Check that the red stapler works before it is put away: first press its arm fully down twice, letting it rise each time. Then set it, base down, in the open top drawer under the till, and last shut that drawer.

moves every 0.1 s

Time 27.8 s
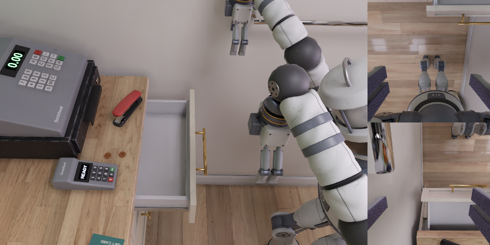C550 R545649462500600500499500400120e579622413 L549649352500600500500500600120e579622300

R500500500500500500460
R495500498500502501460
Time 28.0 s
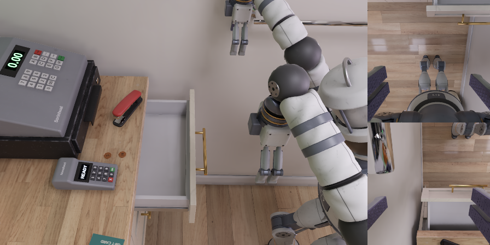C550 R545649462499600500499500400120e579622413 L549649352500600500500500600120e579622300

R488500495499506502460
R477501490499511503500
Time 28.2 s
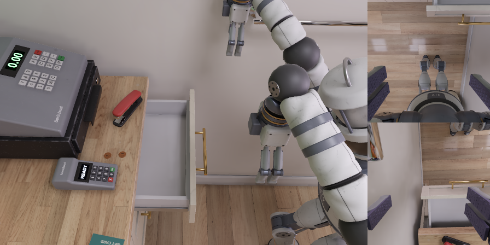C550 R542649461498600500493500400100e579623413 L549649352500600500500500600120e579622300

R468502486499515504460
R463501484499517505460
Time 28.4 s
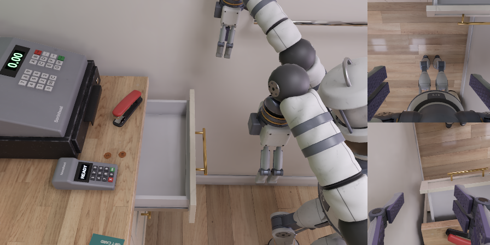C550 R534649457495600500482499402072e577624413 L549649352500600500500500600120e579622300

R461501483498518505460
R461501483498518506460
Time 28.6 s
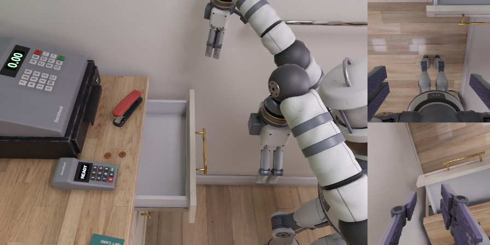C550 R526649454492600499469497405033e574626415 L549649352500600500500500600120e579622300

R461501484498519506461
R462501484498518506500
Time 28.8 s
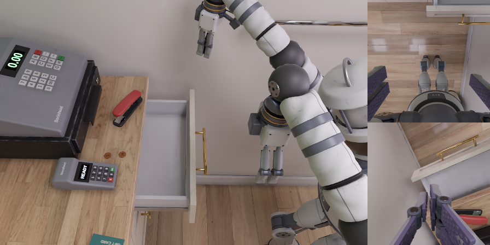C550 R518650450488599500456495410000e572628417 L549649352500600500500500600120e579622300

R464501485498517506500
R471501489499513505500
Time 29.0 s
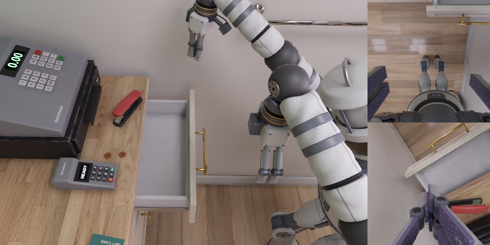C550 R511650447485599500446492416000e569631421 L549649352500600500500500600120e579622300

R480500493499509504500
R489500496
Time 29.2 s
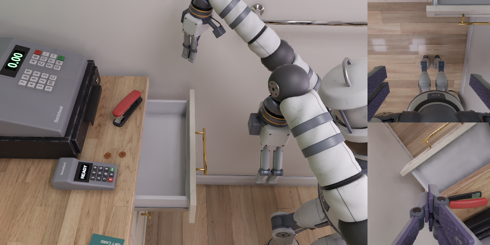C550 R508650446483599501442491419000e568633424 L549649352500600500500500600120e579622300

hold
R499499500
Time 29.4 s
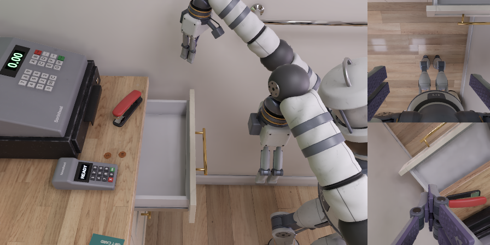C550 R507650445483599501442490419000e568634425 L549649352500600500500500600120e579622300

hold
hold
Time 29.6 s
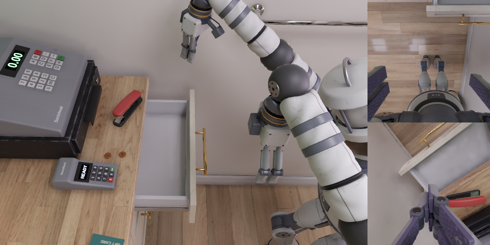C550 R507650446483598501442490419000e568633426 L549649352500600500500500600120e579622300

hold
R500500500500501500500
R499502500500502500500
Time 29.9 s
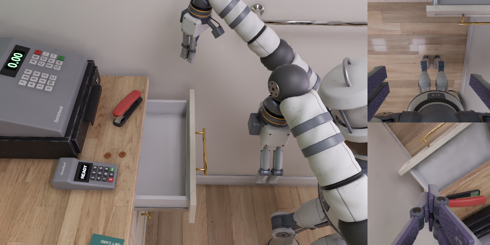C550 R507650446483598501442490419000e568633426 L549649352500600500500500600120e579622300

R498505500500503499500
R496508499500505498500
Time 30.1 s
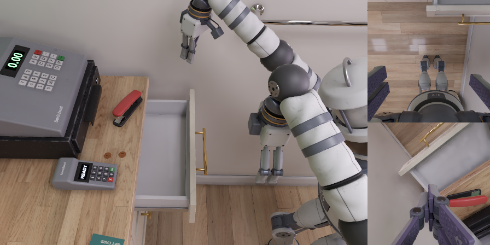C550 R507651445483599501440490421000e567634425 L549649352500600500500500600120e579622300

R495511499500507498500
R494514499500508498500
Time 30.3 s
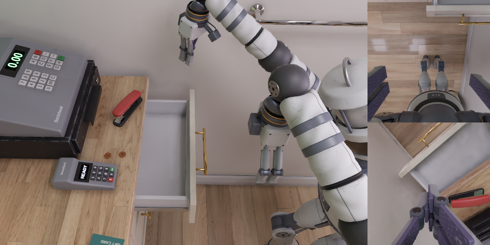C550 R506653445485599502436491424000e566635425 L549649352500600500500500600120e579622300

R493516498501510497500e496505499
R492518497502512497500e494506502
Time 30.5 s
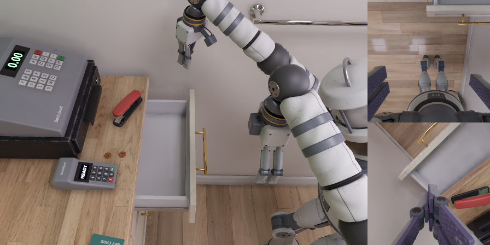C550 R504657445487599503430493428000e565636425 L549649352500600500500500600120e579622300

R490519496502513498500e493507499
R489521494503513498500e492508497
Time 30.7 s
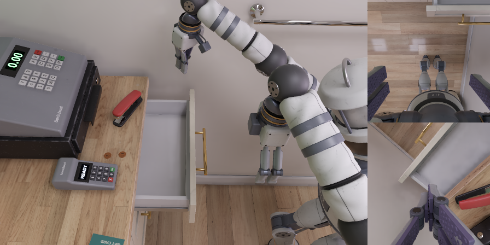C550 R502661444490599506424496435000e564638425 L549649352500600500500500600120e579623300

R487521493503514498500e494509496
R486521492504514500500e492508495
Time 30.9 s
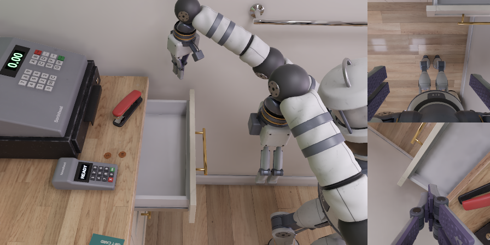C550 R500666443492599509417498444000e562640424 L549649352500600500500500600120e579622300

R485520491504514501500e494510493
R484521489504515503500e492510493
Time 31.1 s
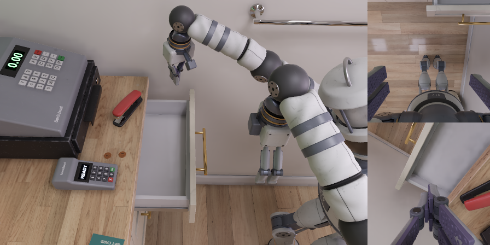C550 R497670441493599513412500453000e561642423 L549649352500600500500500600120e579622300

R481517487505515505500e494508493
R480516485504514507500e493508492
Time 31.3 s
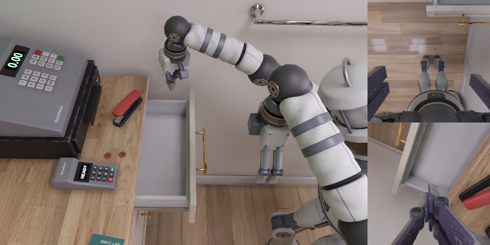C550 R493675438492598517407499463000e559644421 L549649352500600500500500600120e579622300

R478511484503514509500e496508492
R478511483503514510500e495508492
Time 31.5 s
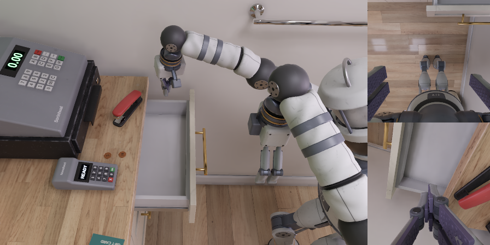C550 R489677435488597521404494473000e558646419 L549649352500600500500500600120e579622300

R476505483502513512500e498506492
R477504482500513513500e497505492
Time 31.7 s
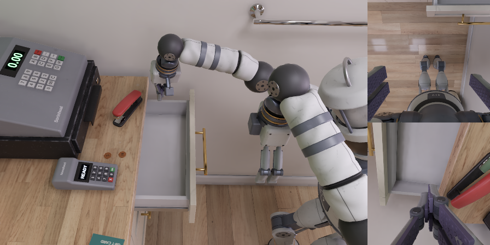C550 R485678432483596523403488480000e557648418 L549649352500600500500500600120e579622300

R476501481498513514500e499506493
R477499481497512515500e497503494
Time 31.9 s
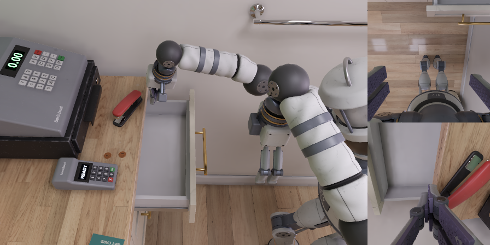C550 R479679427475594525403476492000e557649416 L549649352500600500500500600120e579622300

R478496482496512515500e499503495
R480494483495511514500e499503495
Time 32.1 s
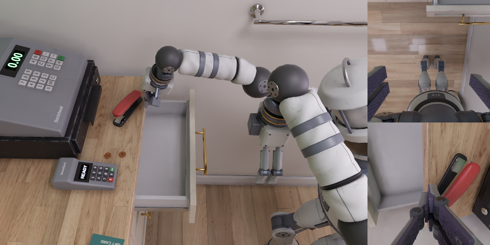C550 R475679423467591525406466501000e556650415 L549649352500600500500500600120e579622300

R481491486494511514500e499501496
R482492487494510513500e501502497
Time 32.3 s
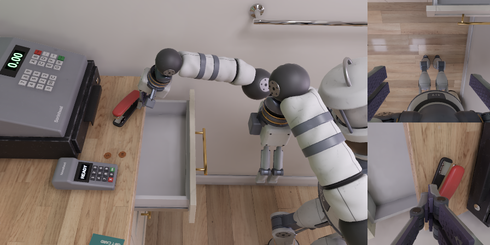C550 R471677420460589524410457511000e556650414 L549649352500600500500500600120e579622300

R484493489494508512500e499500498
R487492491495507510500e500500498
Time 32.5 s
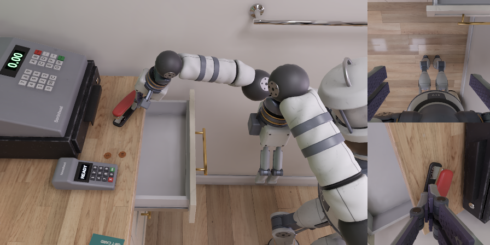C550 R467676417454586522415450519000e556650413 L549649352500600500500500600120e579622300

R490492493495507508500e501502498
R491493494495506507500
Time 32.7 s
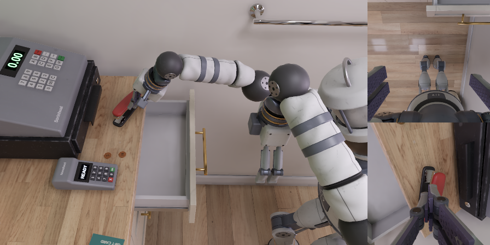C550 R465673416450584522420446525000e556651412 L549649352500600500500500600120e579622300

R493497496497504505500
R495498497499502503500
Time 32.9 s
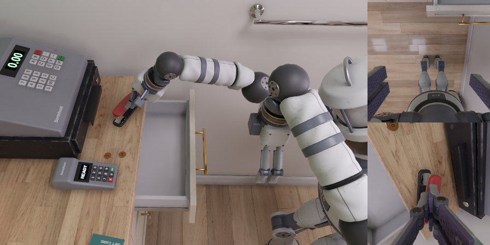C550 R464673415448583521423444529000e556651411 L549649352500600500500500600120e579622300

R498498499499501502500e501498505
Re501498507
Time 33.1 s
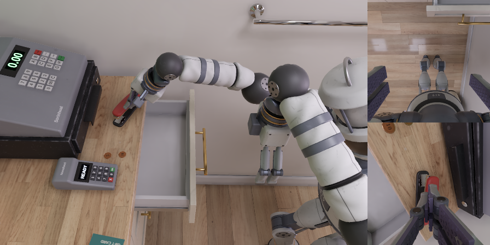C550 R463673414447582521424443530000e556651412 L549649352500600500500500600120e579622300

hold
hold
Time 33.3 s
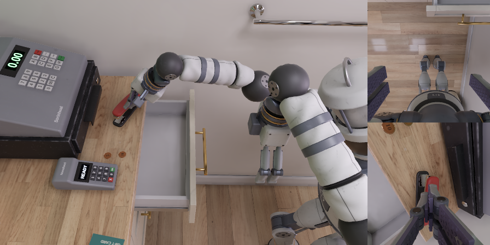C550 R463673415447582521424443530000e556651412 L549649352500600500500500600120e579622300

R499500500
R495501502502500503500
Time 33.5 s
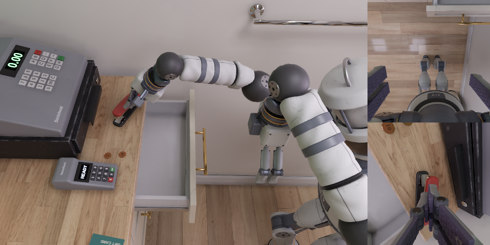C550 R463672415446582521424443530000e556651412 L549649352500600500500500600120e579622300

R490503504503501506500
R482506507505503511500
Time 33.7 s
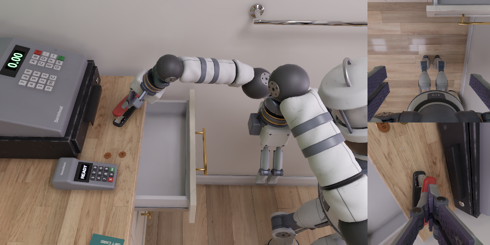C550 R461673415443579523427439529000e556650416 L549649352500600500500500600120e579622300

R477508507506504514500
R478510506506503514500
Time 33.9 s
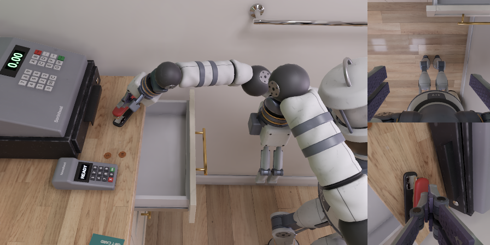C550 R457675417437572528434431529000e556651418 L549649352500600500500500600120e579622300

R482510505505502511500
R489513504503501507500
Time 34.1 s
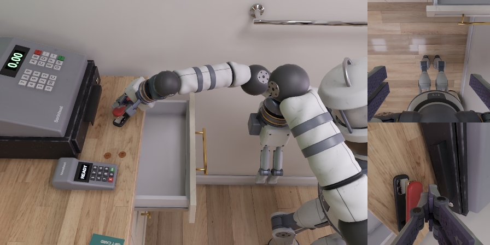C550 R453677418432566532440424527000e555652419 L549649352500600500500500600120e579622300

R495516501
R498517500500500502500
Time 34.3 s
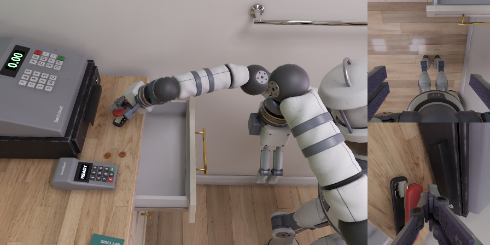C550 R452680418430563533442423526000e555652421 L549649352500600500500500600120e579622300

R499517500
R500516499500500500500
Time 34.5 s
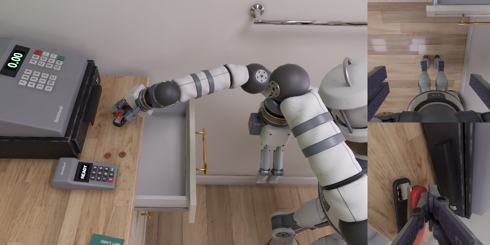C550 R451683418429562533444421526000e555652422 L549649352500600500500500600120e579622300

R499520500
R500520500
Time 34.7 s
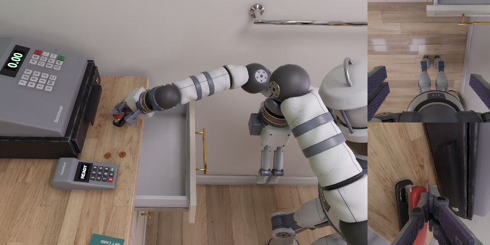C550 R451685418428561533444421526000e555653423 L549649352500600500500500600120e579622300

R500519501
R500519501
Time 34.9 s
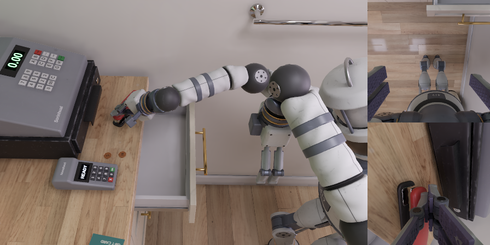C550 R451686418428561533445421526000e555653423 L549649352500600500500500600120e579622300

R500518502
R500517502
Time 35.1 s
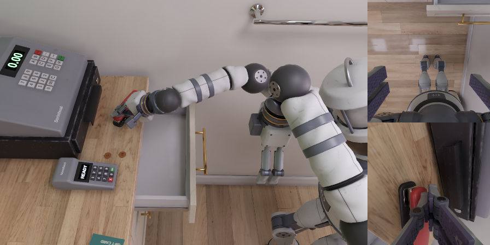C550 R451687417428560533445420525000e555653423 L549649352500600500500500600120e579622300

hold
hold
R500517502
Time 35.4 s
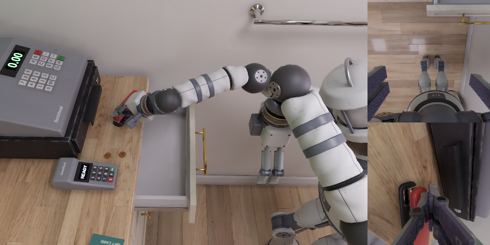C550 R451687417428560533445420525000e555653423 L549649352500600500500500600120e579622300

R500519502
hold
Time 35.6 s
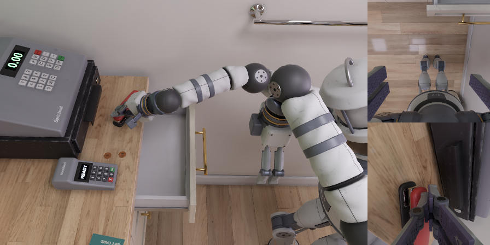C550 R451687417427560533446420525000e555653424 L549649352500600500500500600120e579622300

hold
hold
R500510502
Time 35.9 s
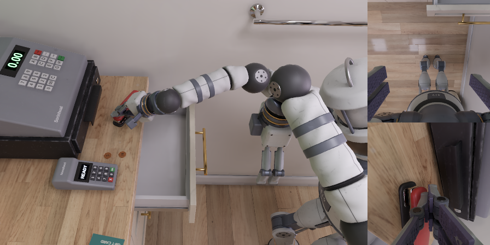C550 R451687417427560534446420525000e555653424 L549649352500600500500500600120e579622300

R500501503
R501492503
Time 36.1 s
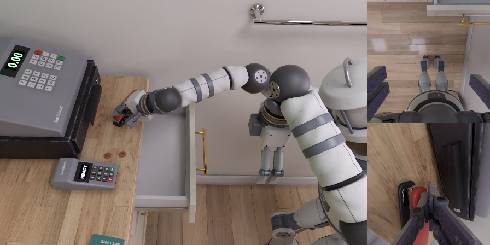C550 R451686418428561533445421525000e555653423 L549649352500600500500500600120e579622300

R501488503
R500489502
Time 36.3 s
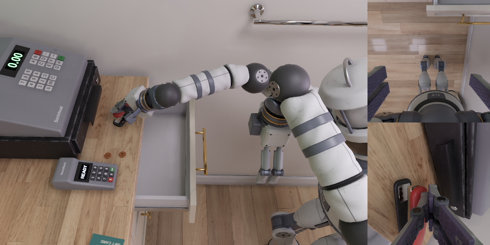C550 R452682418429562533444422526000e556652422 L549649352500600500500500600120e579622300

R500490501
R500491500
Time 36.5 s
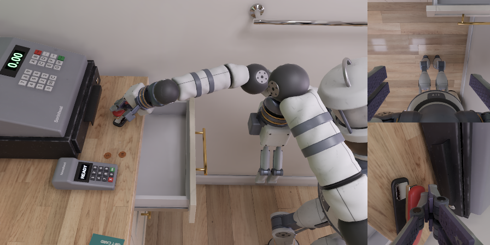C550 R451680419430563533443422526000e556652421 L549649352500600500500500600120e579622300

R500495500
R500503500
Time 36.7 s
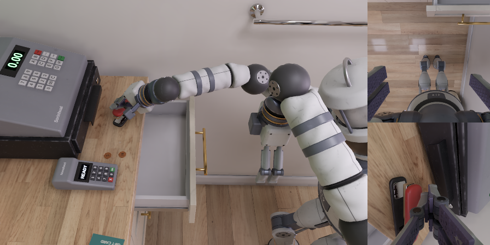C550 R452679419430563533443422526000e556652420 L549649352500600500500500600120e579622300

R500509500
R500514500
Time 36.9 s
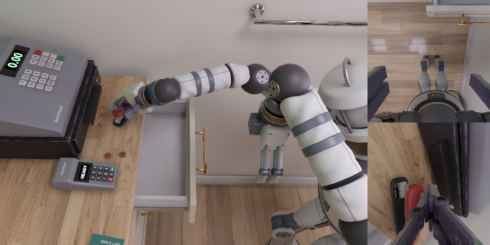C550 R451681418430563533443422526000e556652421 L549649352500600500500500600120e579622300

R499517499
R499518499
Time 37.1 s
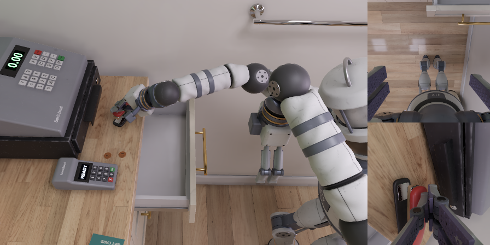C550 R451683418429562533444422526000e556652422 L549649352500600500500500600120e579622300

R499522499
R500522500e496509506
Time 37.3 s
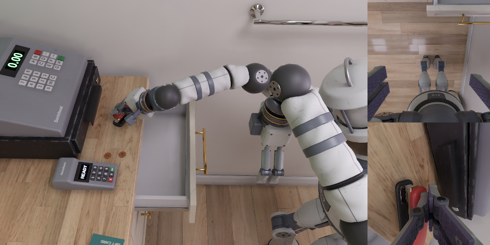C550 R451685418428561533444421526000e555652422 L549649352500600500500500600120e579622300

R500522501e497509505
R500521501
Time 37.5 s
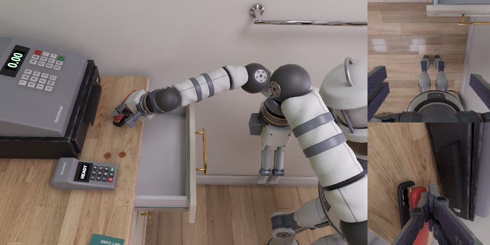C550 R451687418428561533445421526000e555653423 L549649352500600500500500600120e579622300

R500519502
R500519502
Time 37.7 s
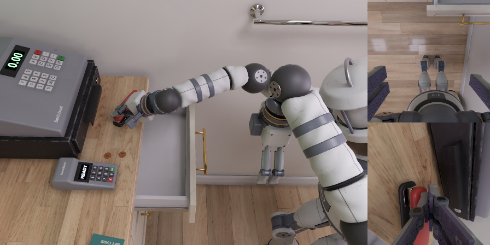C550 R451687418427560533445420525000e555653424 L549649352500600500500500600120e579622300

hold
hold
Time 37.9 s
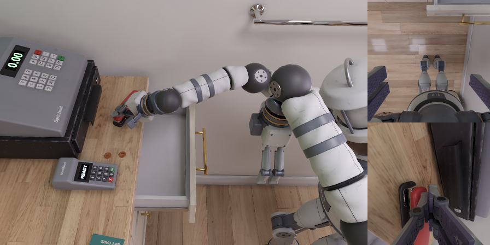C550 R451687418427560534446420525000e555653424 L549649352500600500500500600120e579622300

R500511502
R500503502
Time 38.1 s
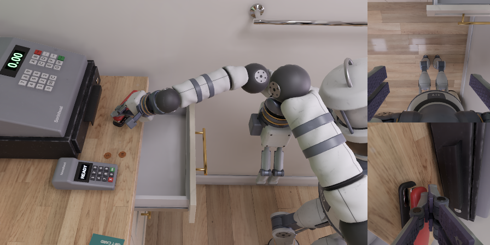C550 R451686418428561534445421525000e555653423 L549649352500600500500500600120e579622300

R501493503
R501489503
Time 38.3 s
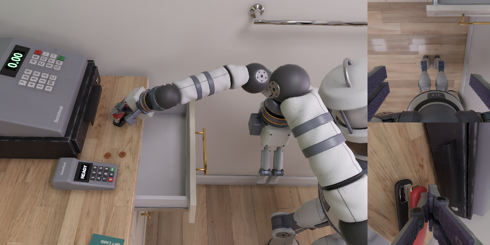C550 R451683418429562534444421526000e555653423 L549649352500600500500500600120e579622300

R500488502
R500489501499500498540
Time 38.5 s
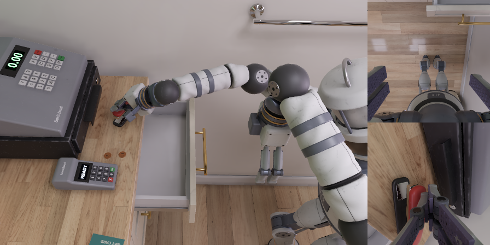C550 R451681418430563533443422526000e556652422 L549649352500600500500500600120e579622300

R503491503496500497540
R508496505493500496540
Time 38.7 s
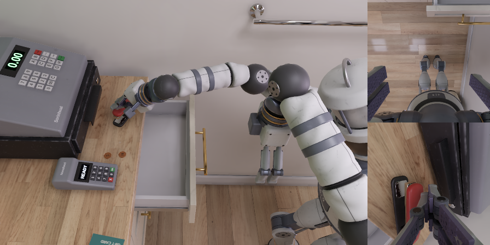C550 R452679419431566531441425529000e556652421 L549649352500600500500500600120e579622300

R511500508491500494540
R513501510489499493540
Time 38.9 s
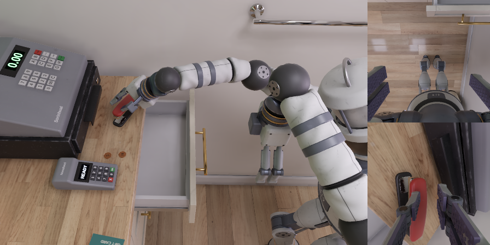C550 R455679421434571526438429534041e556651424 L549649352500600500500500600120e579622300

R514501511490499494535
R515503512493499495500
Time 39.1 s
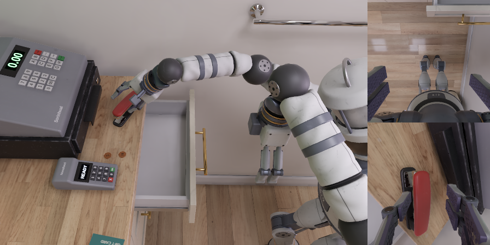C550 R458679423437575520435434538063e558649429 L549649352500600500500500600120e579622300

R512504510496500497500
R508504507
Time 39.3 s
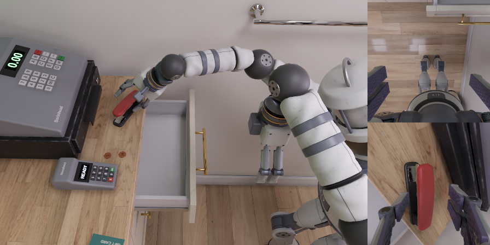C550 R460680425438576519434436540063e559648433 L549649352500600500500500600120e579622300

R505503504
R502502501
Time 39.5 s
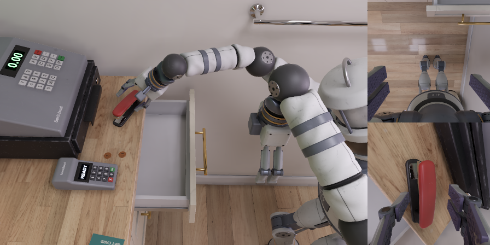C550 R461680426438576519434436540063e560647435 L549649352500600500500500600120e579622300

hold
hold
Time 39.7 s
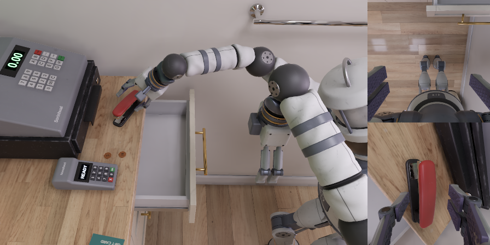C550 R461680426438576519434436540063e560647435 L549649352500600500500500600120e579622300

hold
R496507501
R491513503
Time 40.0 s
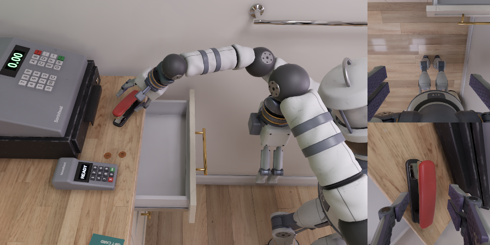C550 R461681426438576519434437540063e560648435 L549649352500600500500500600120e579622300

R486518504
R486518504500500500460
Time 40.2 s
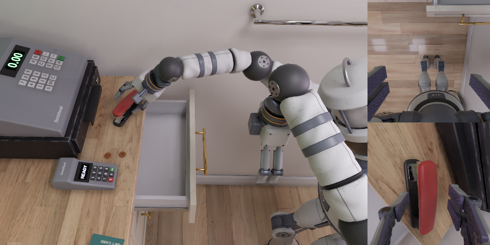C550 R458685427438577519434437540063e558651433 L549649352500600500500500600120e579622300

R489514503500500500460
R493509502500500500460
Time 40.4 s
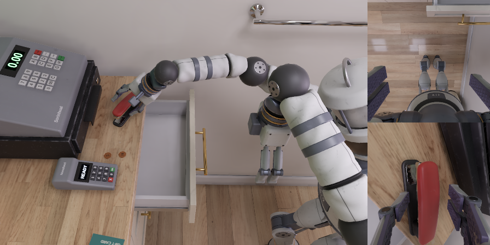C550 R455688428439577519433437540063e556654431 L549649352500600500500500600120e579622300

hold
hold
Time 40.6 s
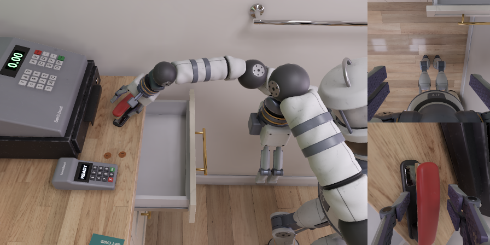C550 R455689428439577519433437540053e555655430 L549649352500600500500500600120e579622300

R500500501500500500460
R500500501500500500463
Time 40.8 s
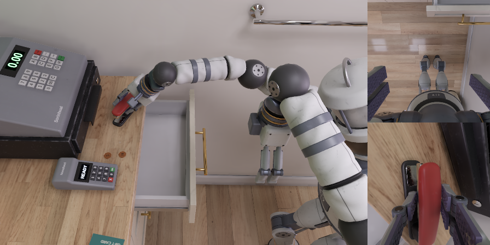C550 R455689428439577519433437540037e555655430 L549649352500600500500500600120e579622300

hold
hold
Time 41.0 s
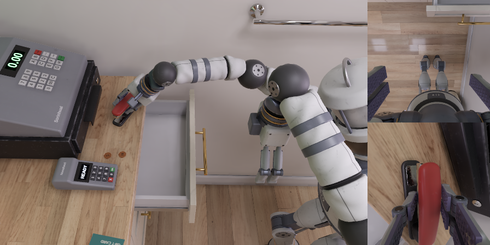C550 R454689428439577519433437540037e555655430 L549649352500600500500500600120e579622300

R502495500
R504489500
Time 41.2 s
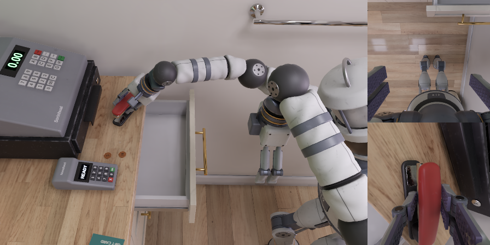C550 R455688428439577519433437540037e556655430 L549649352500600500500500600120e579622300

R506483500
R506480500
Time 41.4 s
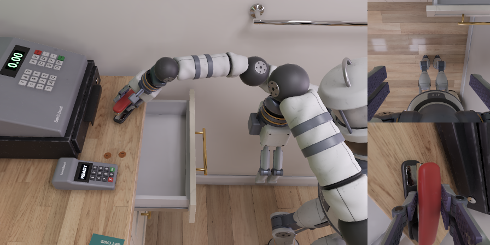C550 R456684428439577519433437540037e557653431 L549649352500600500500500600120e579622300

R505484499
R504490499
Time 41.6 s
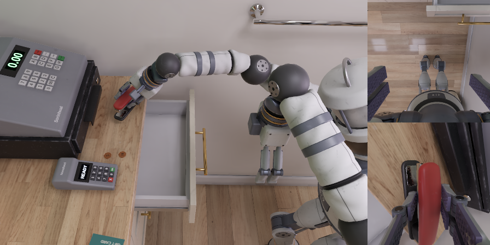C550 R457681428439577518433437540037e557651430 L549649352500600500500500600120e579622300

R502495500e499501502
hold
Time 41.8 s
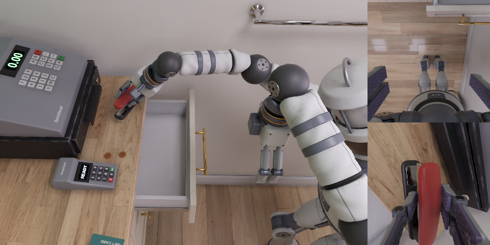C550 R458680428439577519433437540037e557651431 L549649352500600500500500600120e579622300

hold
hold
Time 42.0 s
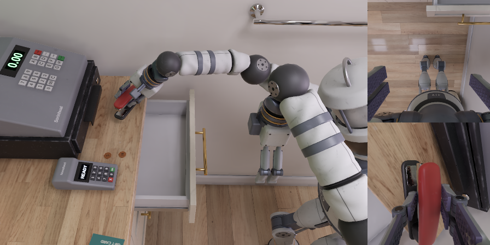C550 R457680428439577519433437540037e557651431 L549649352500600500500500600120e579622300

R507500490500496500500
R515501479500492500500
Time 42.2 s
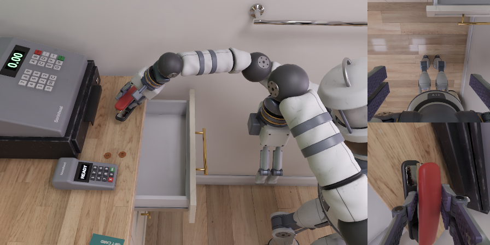C550 R459681425438576516432437537037e558650433 L549649352500600500500500600120e579622300

R526501468500487500500
R533502460500483499500
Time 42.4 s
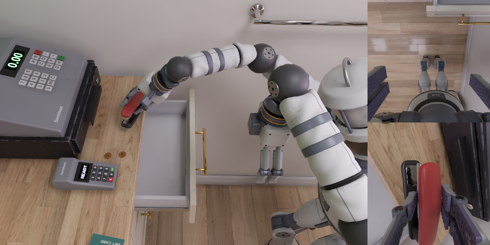C550 R465681418436576510429436530037e562647438 L549649352500600500500500600120e579622300

R533502460500483499500
R528502465499486499500
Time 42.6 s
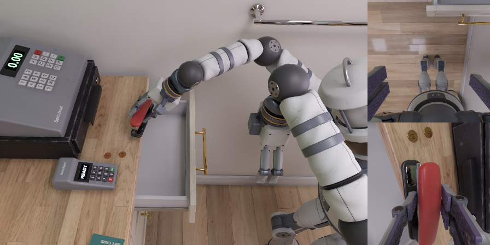C550 R472681410435576503426436521037e566644443 L549649352500600500500500600120e579622300

R519502475499490499500
R513503483500492499500e503501507
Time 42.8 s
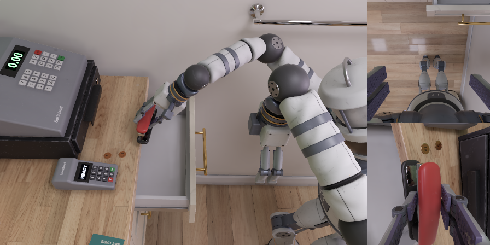C550 R475682405435576498425437517037e567642445 L549649352500600500500500600120e579622300

R515510482500491499500e502504509
R518521478500491500500
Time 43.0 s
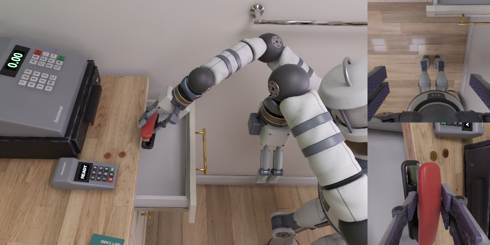C550 R479685401436576494423437512037e568643447 L549649352500600500500500600120e579622300

R514533483500493500500
R507541493
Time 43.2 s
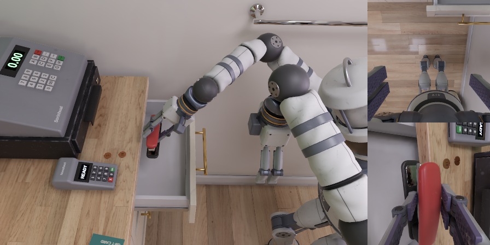C550 R481692398436576491423436508037e568644448 L549649352500600500500500600120e579622300

R502547499e493517506
R501546501
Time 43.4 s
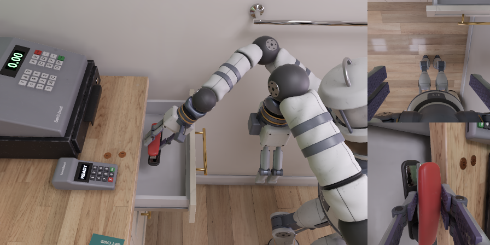C550 R481703398436576491423437508037e567648450 L549649352500600500500500600120e579622300

R501545501
R500543501
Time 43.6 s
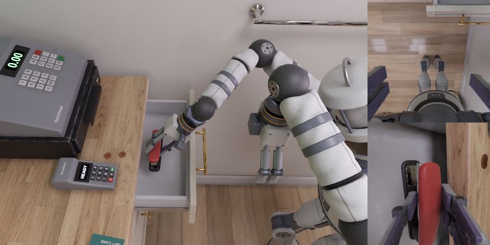C550 R481712398436576491423437508037e565651450 L549649352500600500500500600120e579622300

R497537501
R493528501500499500500
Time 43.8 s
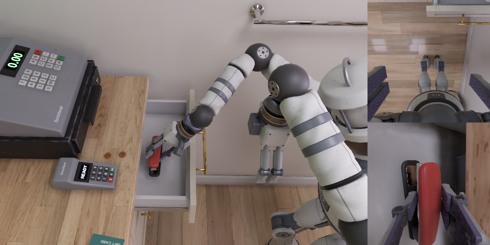C550 R480720398436577491423437508037e563654449 L549649352500600500500500600120e579622300

R491521501
R490517500
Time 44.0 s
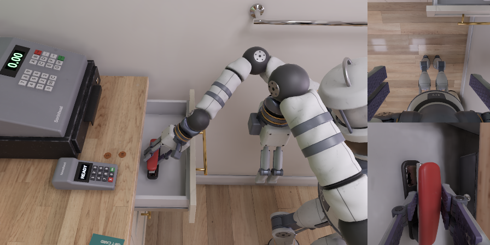C550 R478724398437577490423437508037e561657448 L549649352500600500500500600120e579622300

R493513500
R496509500
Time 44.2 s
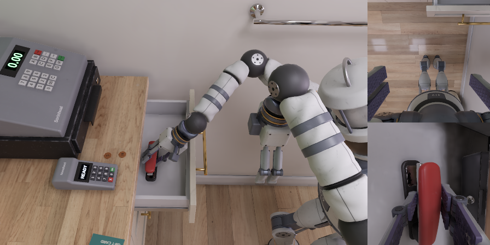C550 R477727398436576490423437508037e560659447 L549649352500600500500500600120e579622300

R499504500
hold
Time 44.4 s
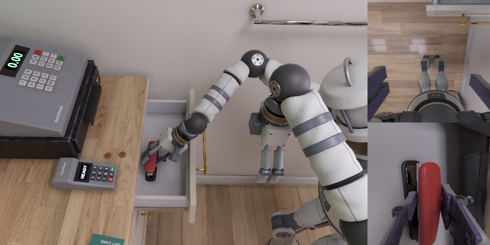C550 R477727398436576490423436508037e560659447 L549649352500600500500500600120e579622300

hold
hold
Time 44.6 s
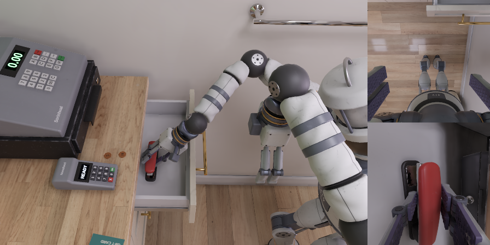C550 R477727398436576490423436508037e560659447 L549649352500600500500500600120e579622300

R499504500500500499514 L498509505501501503460
L496521511501503506460
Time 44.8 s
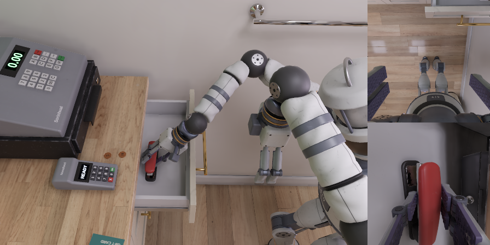C550 R477727398436576490423436508037e560659447 L548652353497600501502499600120e579622299

L493534517502504510460e492507490
L491542521503505512500e482516489
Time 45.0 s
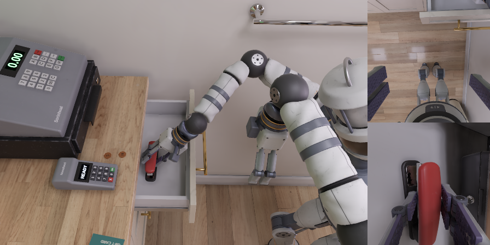C550 R477728398436576491423437508043e560659447 L547660357489599502505499600118e578623298

L491546523503507514500e475523491
R501500500 L491547525504507515460e476523496
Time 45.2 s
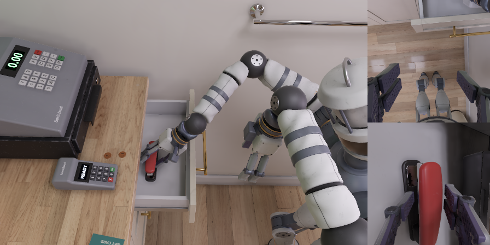C550 R477728398436577491423437508050e560659447 L545670362479598504510498599080e573628296

R504494500 L491547526504507515460e483517500
R508487500 L492548526504507514460e488512504
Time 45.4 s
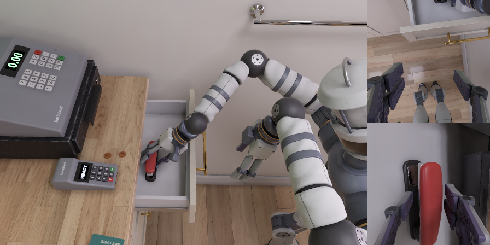C550 R478726398436577491423437508051e560659447 L543680368469595508515497599080e569632296

R511480500e508491508 L492547525504507514460e490510509
R512478500 L492547525504506515460e490510513
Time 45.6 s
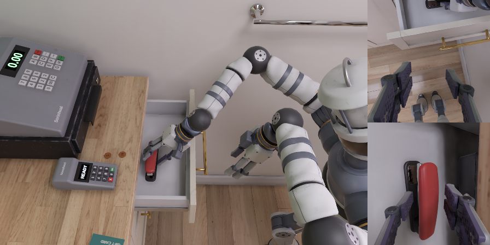C550 R480722398436576490423437508051e562657449 L541690373460591511520497598043e567634298

R508469500 L491548525504506515460e490510518
R504460500 L492547525504507514460e490511523
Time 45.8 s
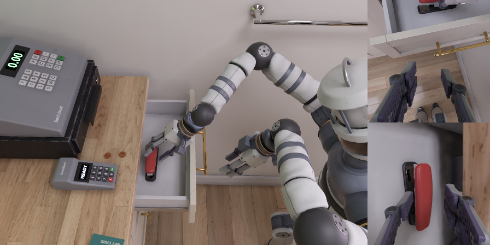C550 R482715398436576490423437508051e564654450 L539701378451586515525497597040e565636302

R502453500 L492547525504507514500e489514527
R499449500 L493547525504507515500e489518531
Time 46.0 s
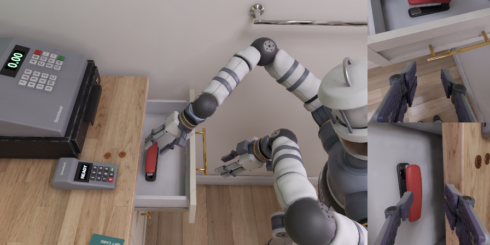C550 R482704399436576490423437508051e566650451 L537711383443580520530498595040e562639308

R492449500 L494544524504507514500e490521532
R484452499 L494539521503506512500e491523530
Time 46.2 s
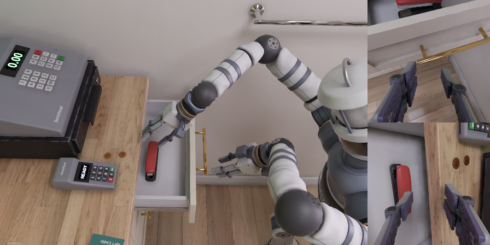C550 R480693398437577490423437508051e567647449 L536720388437574524535499594035e560643315

R476459500 L495528515502504509500
R472468500 L497517509502503506500
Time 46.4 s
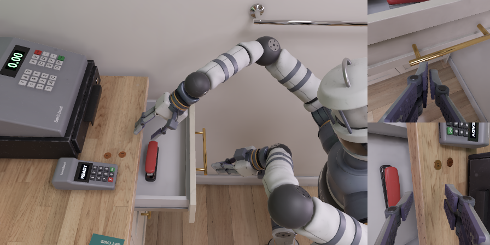C550 R475685399437577490422437508051e566645445 L535725391433570527537500593000e559648320

R477478500 L498508505
R485487500
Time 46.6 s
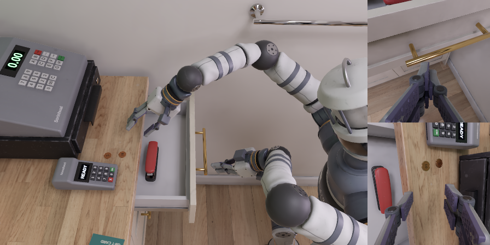C550 R470681398437577490422438508051e564645440 L535726392433568528538500593000e558649322

R493495501
R497499500 L500500500
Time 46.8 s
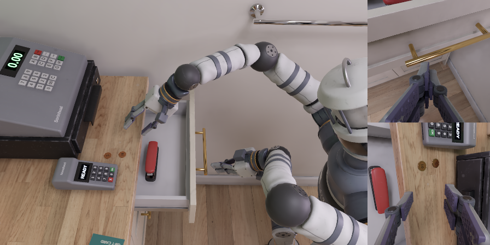C550 R469680398437577490422437508051e563645439 L535726392433568528538500593000e558649322

hold
hold
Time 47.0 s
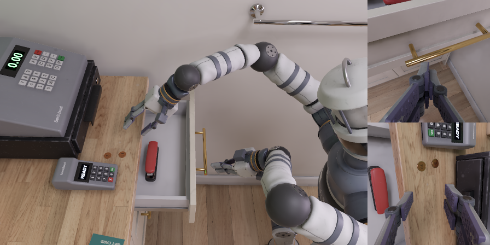C550 R469680398437577490423437508051e563645439 L535726392433568528538500593000e558649322

L492500500
L485500500
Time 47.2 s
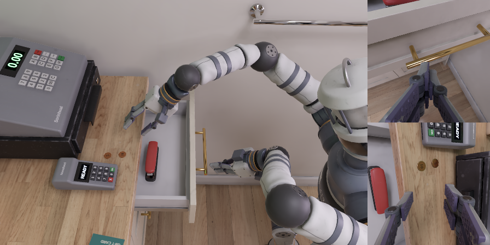C550 R469680398436577490423437508051e563645439 L533727392433568528538500593000e558649322

L479500500499499501500
L476500500
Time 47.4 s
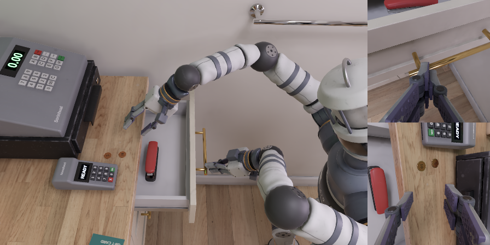C550 R469680398436577491423437508051e563645439 L528727392432568527537501593000e558650321

L468500500
L457501500
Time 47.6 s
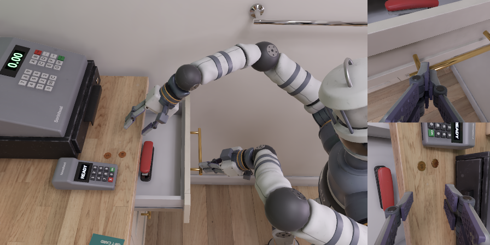C550 R469680398436576491423437508051e563645439 L522726392432568527537501593000e557651320

L448501500
L446502500
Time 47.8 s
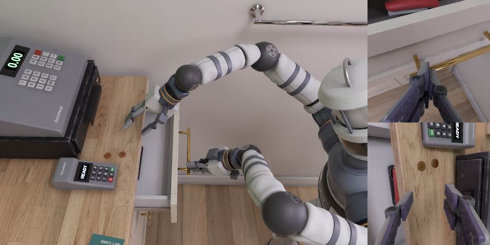C550 R469680398436577491423437508051e563645439 L511726392432568527537501593000e556652319

L447502500
L448502500
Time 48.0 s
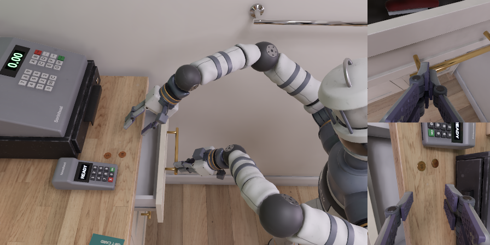C550 R469680398436576491423437508051e563645439 L500726392432568527537500593000e555655319

L448502500e494520503
L450502500
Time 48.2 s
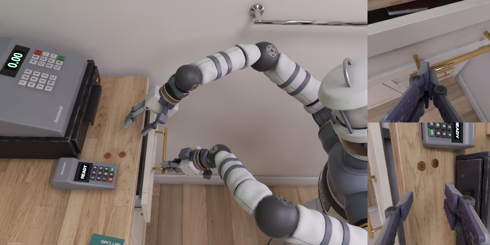C550 R469680398436576491423437508051e563645439 L489726392432568527537500593000e554659320

L457502500
L466502500
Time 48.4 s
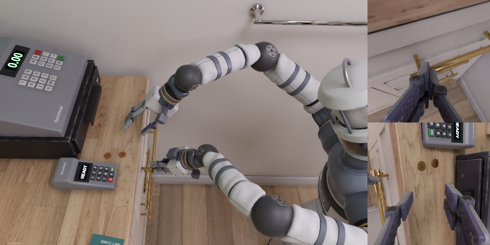C550 R469680398436576491423437508051e563645439 L481726392432568527537501593000e553663322

L475502500
L479502500
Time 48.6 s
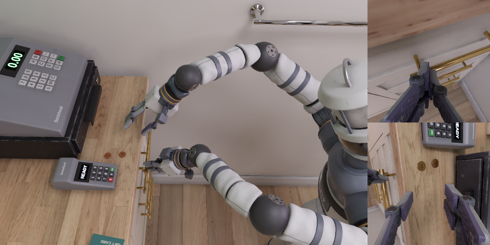C550 R469680398436576491423437508051e563645439 L476726392432568527537501593000e552666324

L482502500
L487502500
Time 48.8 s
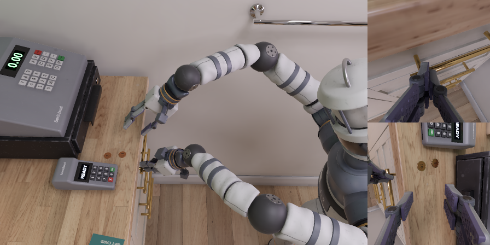C550 R469680398436577491423437508051e563645439 L473726392432568527537500593000e552669325

L492502500
hold
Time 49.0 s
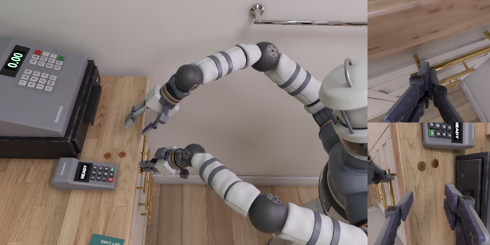C550 R470680398436576491423437508051e563645439 L473726392433569527537500593000e552669326

hold
hold
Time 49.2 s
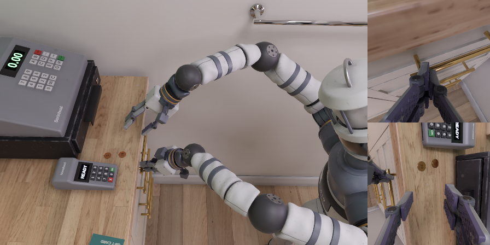C550 R470680398436576491423437508051e563645439 L473726392433569527537500593000e552669326

L489502500
L486502500
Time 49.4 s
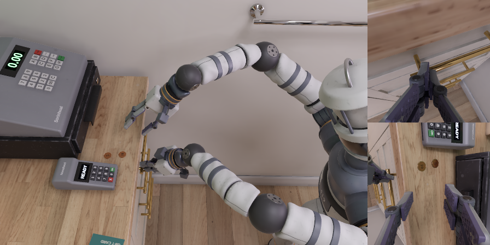C550 R470680398436576491423437508051e563645439 L473726392433569527537500593000e552670326

L485502500
hold
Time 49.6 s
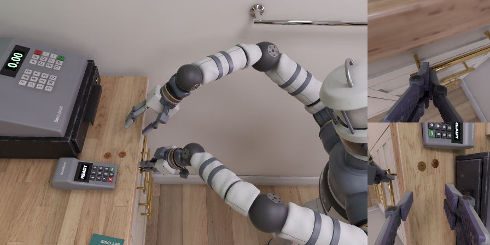C550 R470680398436576491423437508051e563645439 L473726392434570526537500593000e553670327

hold
L493499500
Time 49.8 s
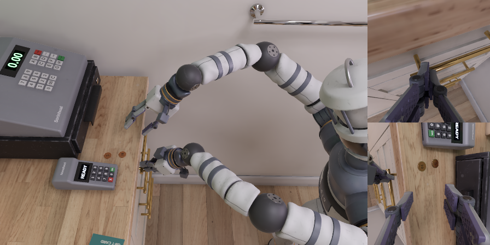C550 R470680398436576491423437508051e563645439 L473726392434570526537500593000e553670327

L502496500501501503540
L518491500501501503540e501478487
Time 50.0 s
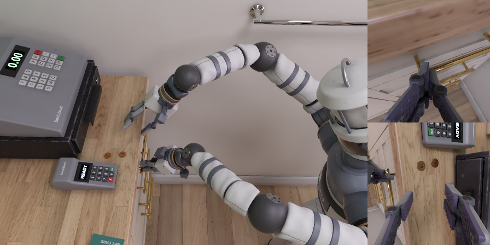C550 R469680399436577490423437508051e563645439 L473725392433569527537500593000e553668325

L536488500500500501540e503472484
Re499502501 L539487500500500501540
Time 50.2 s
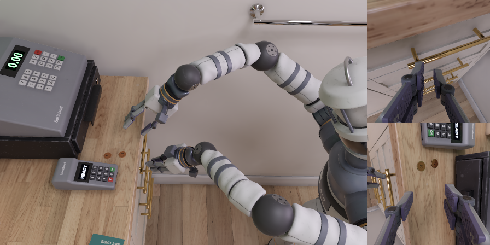C550 R469680398436576490423437508051e563645439 L482721392432568527537500593027e553662322

L534490500500500500540
L525495499500500499540
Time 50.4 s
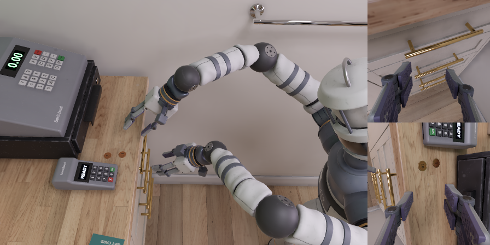C550 R469681398437577490423437508051e562646439 L489720392432568527537500593061e554658319

L516492500500500500540
L508498500499500499540
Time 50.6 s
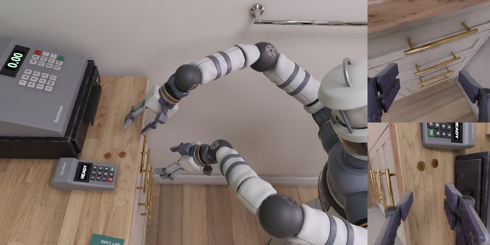C550 R469680398436576490423437508051e563646439 L492719392431567527537500593103e555655318

L502500500500500499527
hold
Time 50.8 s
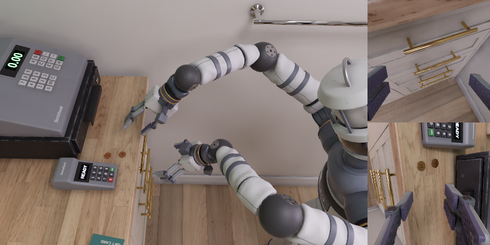C550 R469680398436577490423437508051e563646439 L492719392432568527537500593120e555655318

L501500500500500500500
hold
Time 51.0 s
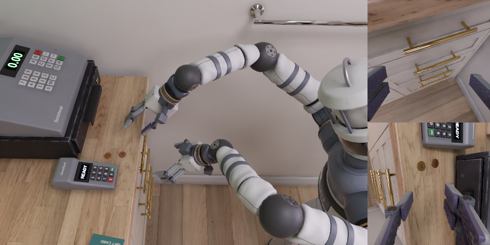C550 R469680398436577491423437508051e563646439 L492719392432568527537500593120e555654318

hold
R500500500
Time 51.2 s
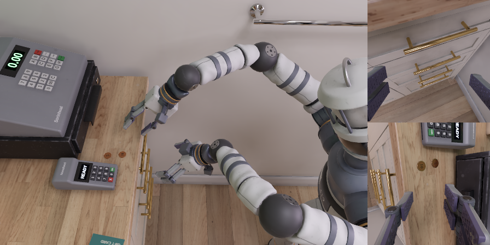C550 R469680398436577491423437508051e563646439 L492719392432568527537500593120e555654318

hold
hold
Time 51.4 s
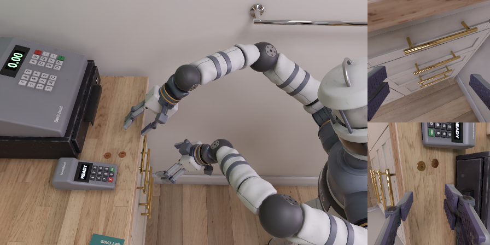C550 R469680398436577491423437508051e563646439 L492719392432568527537500593120e555654318

hold
hold
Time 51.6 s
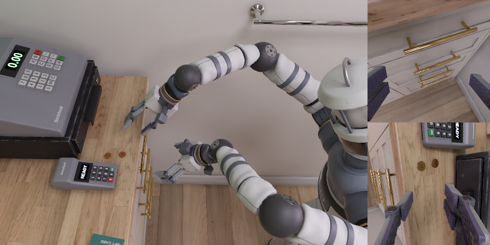C550 R469680398436577491423437508051e563646439 L492719392432568527537500593120e555654318

hold
hold
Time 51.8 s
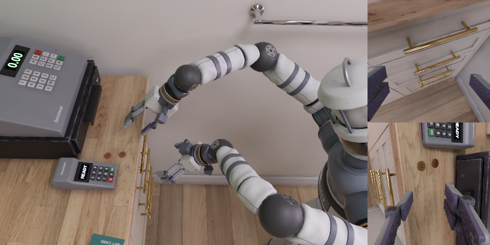C550 R469680398436577491423437508051e563646439 L492719392432568527537500593120e555654318

done
